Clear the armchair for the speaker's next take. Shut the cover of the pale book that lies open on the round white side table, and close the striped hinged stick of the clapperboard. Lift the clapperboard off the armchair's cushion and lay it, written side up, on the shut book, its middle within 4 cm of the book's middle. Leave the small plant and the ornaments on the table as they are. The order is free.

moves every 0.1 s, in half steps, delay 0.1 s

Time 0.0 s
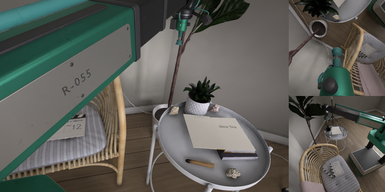C536 R538556421502600500453501412040e525511399

hold
R510510484504498497500
R524526460507496493500
R536540435508494488500
R542548422512492486500
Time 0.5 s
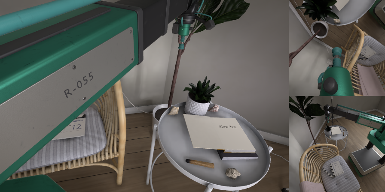C536 R542561413506600505455507411040e527516390

R545552417514492486500
R547552415513492484500
R547554417512492484500
R547552417512492484500
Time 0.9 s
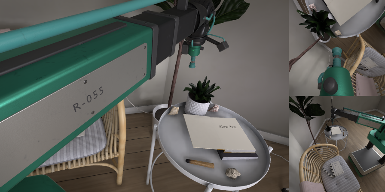C536 R552572396516598515462520410040e529526369

R551556418513492484500
R552560424513492484500
R557564438510490486500
R562572449504488489500
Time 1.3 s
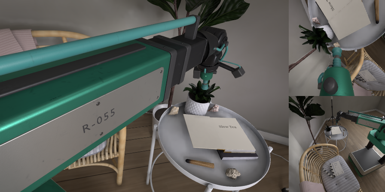C536 R563584380525594525471532410040e534538350

R567578463499488492500
R569580476493486495500
R571582488491486497500
R572584494491486497500
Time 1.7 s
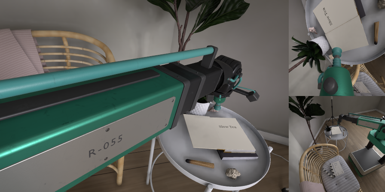C536 R578601374526593525481530406040e546553346

R562576498491488497500
R550560498491492497500
R532538499493494497500
R514516500
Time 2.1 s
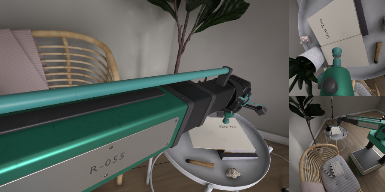C536 R589614374526594521488525404040e557564348

R504502499500500500500
R500500500
hold
R510510498497500505500
R526524496492500512500
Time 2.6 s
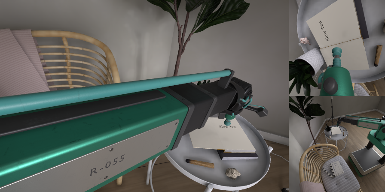C536 R589615374526594521488525404040e558565349

R542538495487500516500
R552546495481500521460
R552550493482500523500
R546552494482500523500
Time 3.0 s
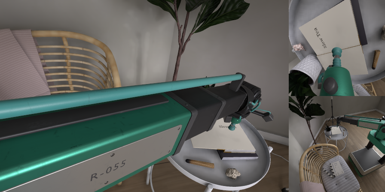C536 R598623373514598511486513402040e575571354

R530548497485500519500
R514542500486500514500
R502536498491500510500
R500528498
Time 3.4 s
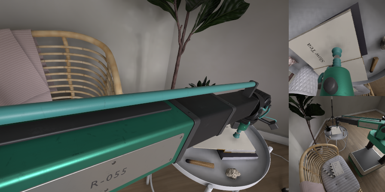C536 R604633372501600500485500401000e584579358

R500516500
hold
R500504498
R500502490
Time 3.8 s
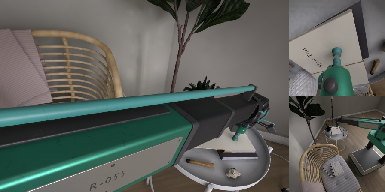C536 R604636372500600500485500401000e584581358

R501500482
R500500476
R500500476
R500500478
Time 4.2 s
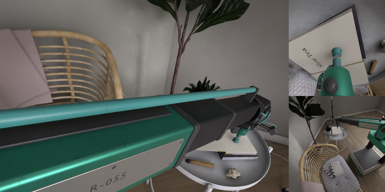C536 R604636368500600500485500401000e584581354

R500500486
hold
R500500498
hold
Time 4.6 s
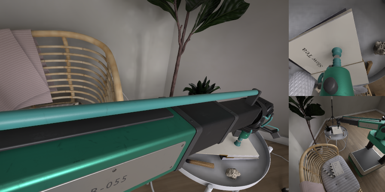C536 R604636366500600500485500401000e584581352

R500500500500500500530
R500500500
hold
hold
hold
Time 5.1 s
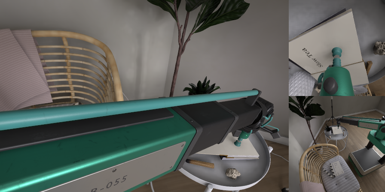C536 R604636366500600500485500401040e584581352

hold
hold
R494478499499500496500
R486446500500500488500
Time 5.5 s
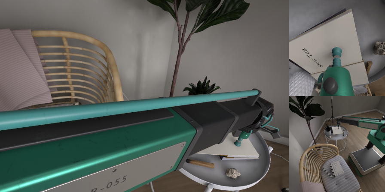C536 R603634366501600500485500401040e583579352

R458436501500500478500
R423452503502500473500
R399474503502500473500
R389488504500500474500
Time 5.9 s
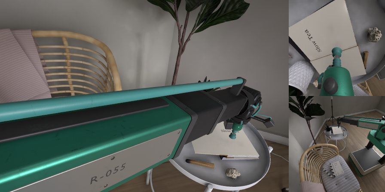C536 R589624366519598501485503401040e561570351

R389494504500500474500
R387496505502500473500
R387496505502500475500
R389496504500500476500
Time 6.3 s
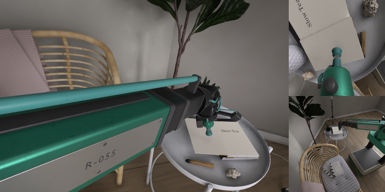C536 R565623367537593501486506401040e531571349

R399496505500500478500
R417496504501500482500
R443498501500500488500
R476500500
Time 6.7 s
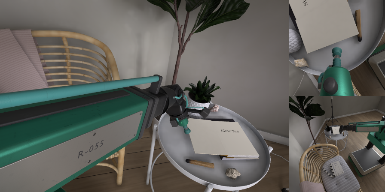C536 R548622368550587501487508401040e510572348

hold
R502500500500500500500
hold
R500500500
R502520502
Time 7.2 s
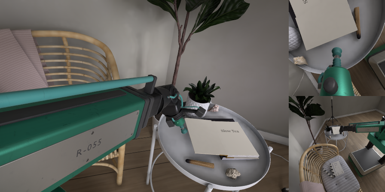C536 R547622368550587501487508401040e509572348

R506548501
R511568502
R514570502
R524552500
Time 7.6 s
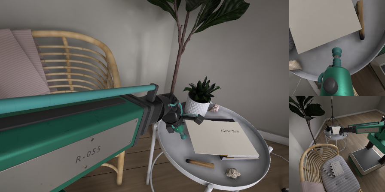C536 R549634368550587501487508401040e512582349

R535530500
R533504501
R522484500
R514462500
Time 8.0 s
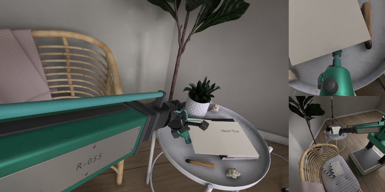C536 R555637368550587501487508401040e517585349

R510444500
R516436501
R526438500
R538444500
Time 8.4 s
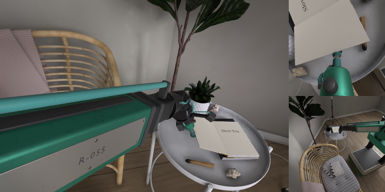C536 R559624368550587501487508401040e520574349

R547446500
R557448503
R567452503
R576460504
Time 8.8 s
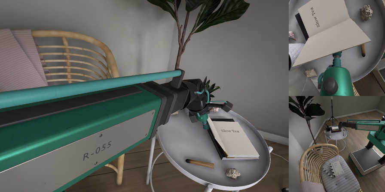C536 R571613368550587501487508401040e530565350

R584468502
R587480502
R591492501
R587506502
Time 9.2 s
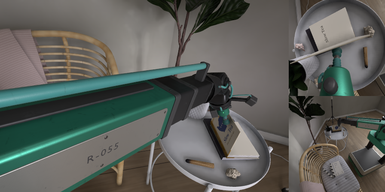C536 R589609369550587501487508401040e547562352

R577516501
R553516501
R524510500
hold
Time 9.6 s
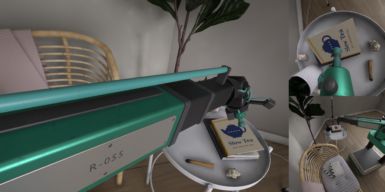C536 R600612369550587501487508401040e558564353

hold
R494498501502500500500
R468488501507498505500
R437478498512496512500
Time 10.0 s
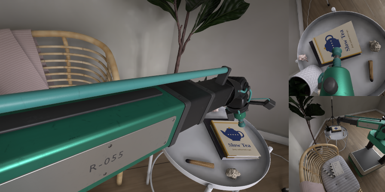C536 R598611369549587503488510401040e556563352

R412470496515494516500
R400466498519494517500
R395466501519494519500
R393468504520494521500
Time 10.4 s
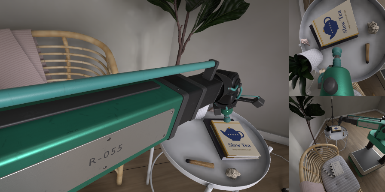C536 R578604369538591516490521403040e542556345

R392472508517494519500
R395474513514492514500
R396478521508490511500
R395482528503488508500
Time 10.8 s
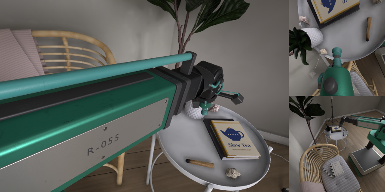C536 R555598371526593527492530405040e526550341

R396486535503488504500
R395488542503488504500
R400488545503490506500
R402488547501488506500
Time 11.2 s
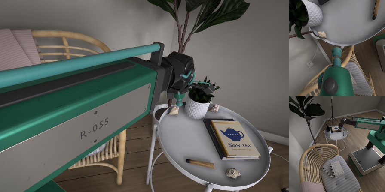C536 R534596380521593530499531405040e509548345

R398492545501488504500
R400496545503488504500
R398500545503488506500
R398504543503488506500
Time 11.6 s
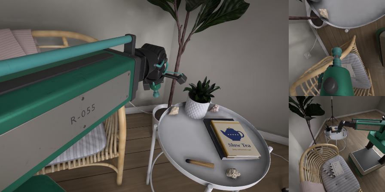C536 R512595389516593533507532405040e494546351

R399510541501488504500
R399514541501488504500
R399520541503492506500
R399526541503494506500
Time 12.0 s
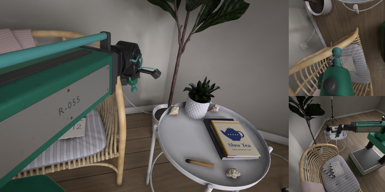C536 R491598398511593535513533407040e479549358

R401532541503494506500
R403536540501494506500
R407540540501494506500
R408546544503494506500
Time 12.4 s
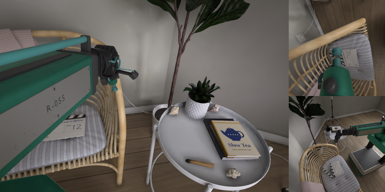C536 R471605406507593536515535407040e464555365

R413550547503494506500
R415552551
R417552552501496504500
R419552552501494506500
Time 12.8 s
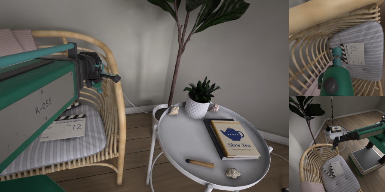C536 R452616417503593537517536408040e451565375

R419550552503494506500
R417550552503494506500
R417552552
R418552554501496504500
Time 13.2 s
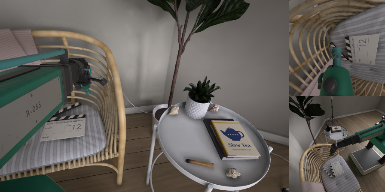C536 R435627428499592539519538410040e438574386

R418552554501494506500
R419550552503494506500
R419550552503496504500
R417552552501496504500
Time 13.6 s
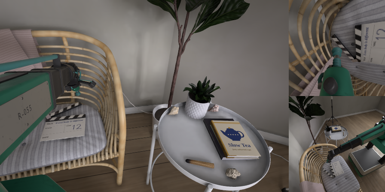C536 R418638439494592540521540411040e425585397

R415552553501494506500
R419550552503494506500
R434542543503496504500
R451532533
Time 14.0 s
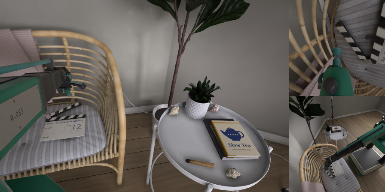C536 R401648450490591541523542412040e412595408

R472516517500498502500
R489506506
hold
hold
R496528501
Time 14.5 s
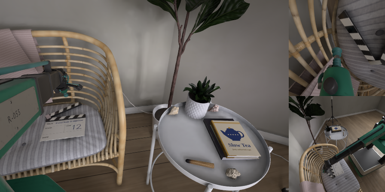C536 R398650452489591541524542412040e409597410

R492558501
R494568501
R500560500
R503548495
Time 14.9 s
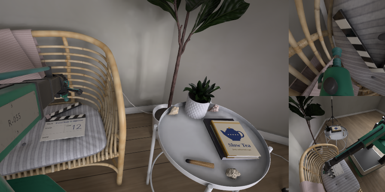C536 R397661452489591541524542412040e408608411

R509534490
R520516476
R530506463
R533500454
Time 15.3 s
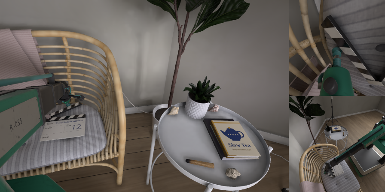C536 R400667449489591541524542412040e411612406

R533498456
R532498460
R531500465
R525500469
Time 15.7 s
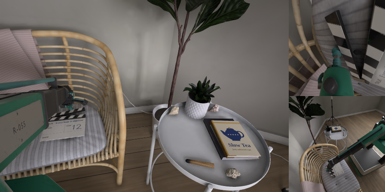C536 R407667440489591541524542412040e418611398

R518498477
R510488488
R502476502
R501460504
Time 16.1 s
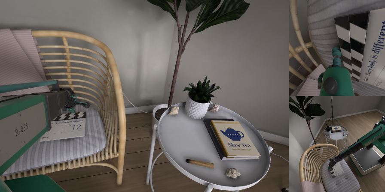C536 R410666436489591541524542412040e420609395

R500454500
R500466498
hold
hold
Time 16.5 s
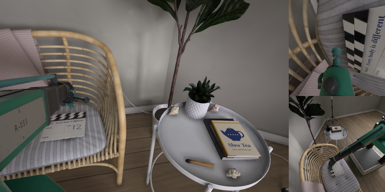C536 R410658436489591541524542412040e420603395

hold
R498500474489500498500
R495502446479500493500
R494502426470500491500
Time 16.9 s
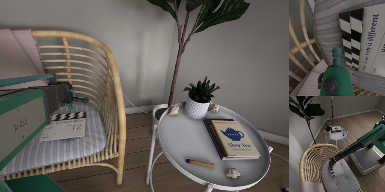C536 R409658430491594534524535410040e419602393

R493504420466500491460
R493508420464500490500
R495516432466500489500
R497530458470500493500
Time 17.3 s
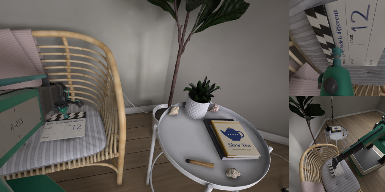C536 R408660415498599510526510404000e415601388

R499540482477500494500
R500538498485500496500
R498528500
R500516500
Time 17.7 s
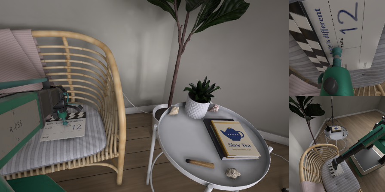C536 R408668412501600498526498403000e413607392

hold
hold
hold
R500484500506500501500
R500464500511500502500
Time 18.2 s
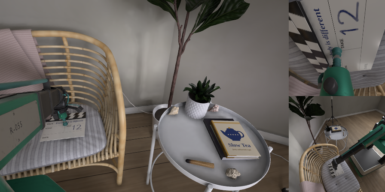C536 R408668412501600499526499403000e413607391

R501442494515500504500
R502430489517500505500
R504430487517500505500
R504440489515500504500
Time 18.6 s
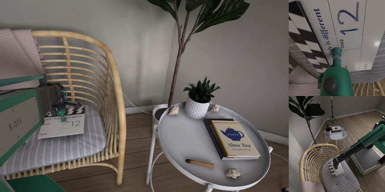C536 R408656411498600510526510404000e415595383

R501464496509500503500
R500486498504500501500
hold
hold
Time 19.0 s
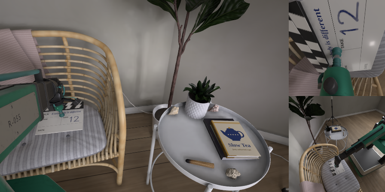C536 R408650410496599515526516405000e416591381

R516472487502498500500
R535442476506498499500
R547418468510496498500
R550410469512496498500
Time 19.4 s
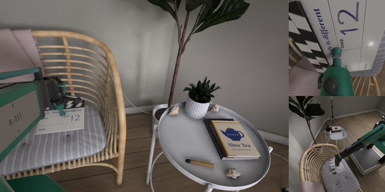C536 R413642407496598518527518405000e421583374

R553402475512496498500
R552404485512496498500
R555406499512494498500
R560406508512494498500
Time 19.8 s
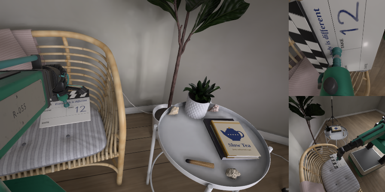C536 R424622402497596526530526408000e431566366

R567410513512496498500
R575416514512496498500
R581424509508500497500
R586432504503506495500
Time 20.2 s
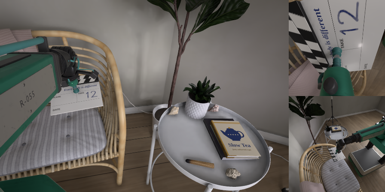C536 R439603405497594534534533412000e444552364

R591438497501508496500
R594444492501510496500
R599448488499510494500
R599454488499510494500
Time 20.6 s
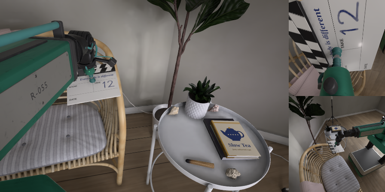C536 R459590404502594535529533410000e458542362

R601458485499510496500
R605462483499510496500
R608466480499510494500
R606474478499510494500
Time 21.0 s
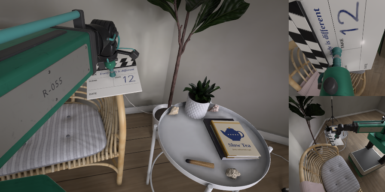C536 R480582401507594534524531408000e473535360

R607480474499510494500
R605488472499510496500
R606498468500508498500
R606506464500506500500
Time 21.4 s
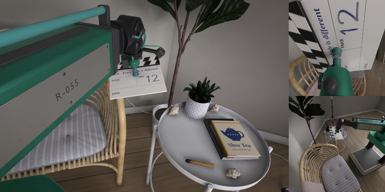C536 R503579395512594533518530406000e490533356

R605514458498504502500
R600520455499504504500
R595530450499502506500
R590538446499502506500
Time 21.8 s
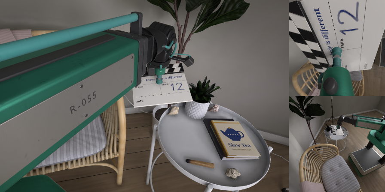C536 R524582386510594532515530406000e508537349

R584548445499504506500
R581552448499504504500
R583556448499504504500
R584554456499502506500
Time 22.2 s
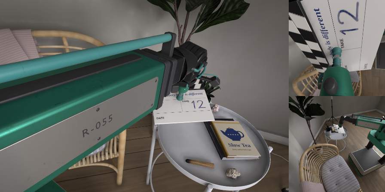C536 R543593375506595531512530405000e525546340

R587552465499502506500
R593554472499502506500
R594552480499504506500
R594550482499504504500
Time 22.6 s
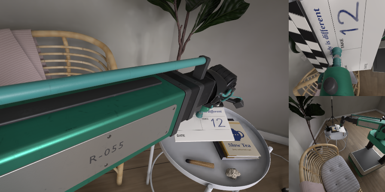C536 R561605368502595531509531405000e544556337

R581540489499502504500
R561530492
R534516494
R512504496500502500500
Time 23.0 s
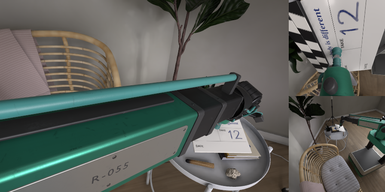C536 R577613365500595530507530405000e558562337

hold
hold
R526510512494500499500
R555520523486498500500
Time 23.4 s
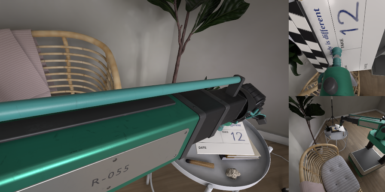C536 R578613365500595530506530405000e559562338

R570528531482498501500
R574530532480500499500
R576530532480500499500
R574530530482500499500
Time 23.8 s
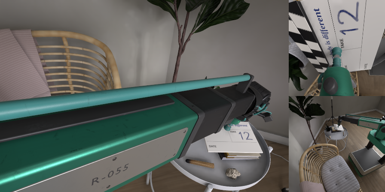C536 R593619372500599517506517402000e575567351

R557532527482500499500
R542538523482500499500
R521540517486500498500
R506538511490500500500
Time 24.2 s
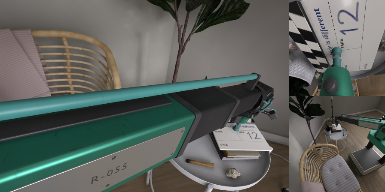C536 R604627377500600504507504400000e584574362

R499530506494500499500
R498524502
R498512500
hold
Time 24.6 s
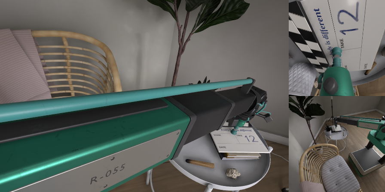C536 R604634378501600500506500400000e584579364

hold
R502500500500500500530
hold
R500500500
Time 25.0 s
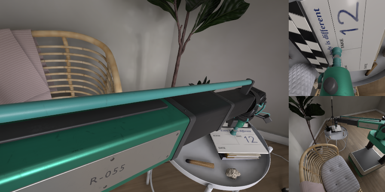C536 R604634378501600500506500400000e584579364

hold
hold
hold
R500496500
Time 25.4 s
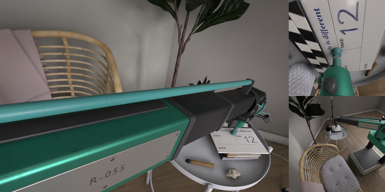C536 R604634378501600500506500400040e584579364

R500474500505500493500
R497452494510500486500
R488436480515500479500
R482430463516500475500
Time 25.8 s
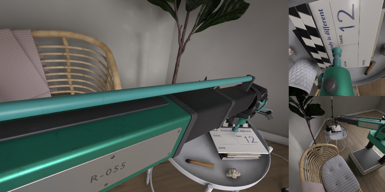C536 R603625377509599506507506400040e579572359

R475424449520500472500
R472424442520500472500
R475434447518500475500
R479448459515500479500
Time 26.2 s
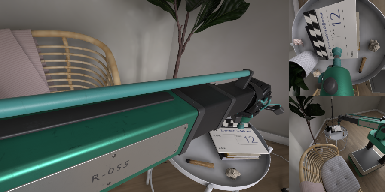C536 R598610365528594520509518402040e564560342

R488472478508500488500
hold
hold
hold
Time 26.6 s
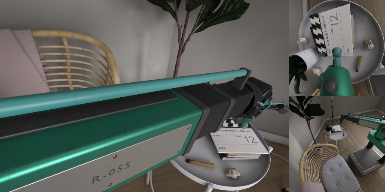C536 R596606363533592523510521403040e560558338

hold
hold
hold
hold
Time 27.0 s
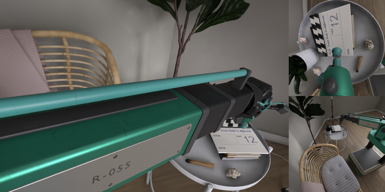C536 R596606363533592523510521403040e560558338

hold
hold
hold
hold
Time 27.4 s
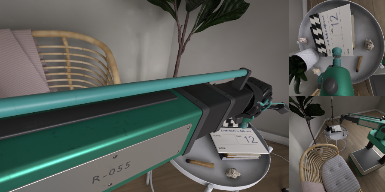C536 R596606363533592523510521403040e560558338

done
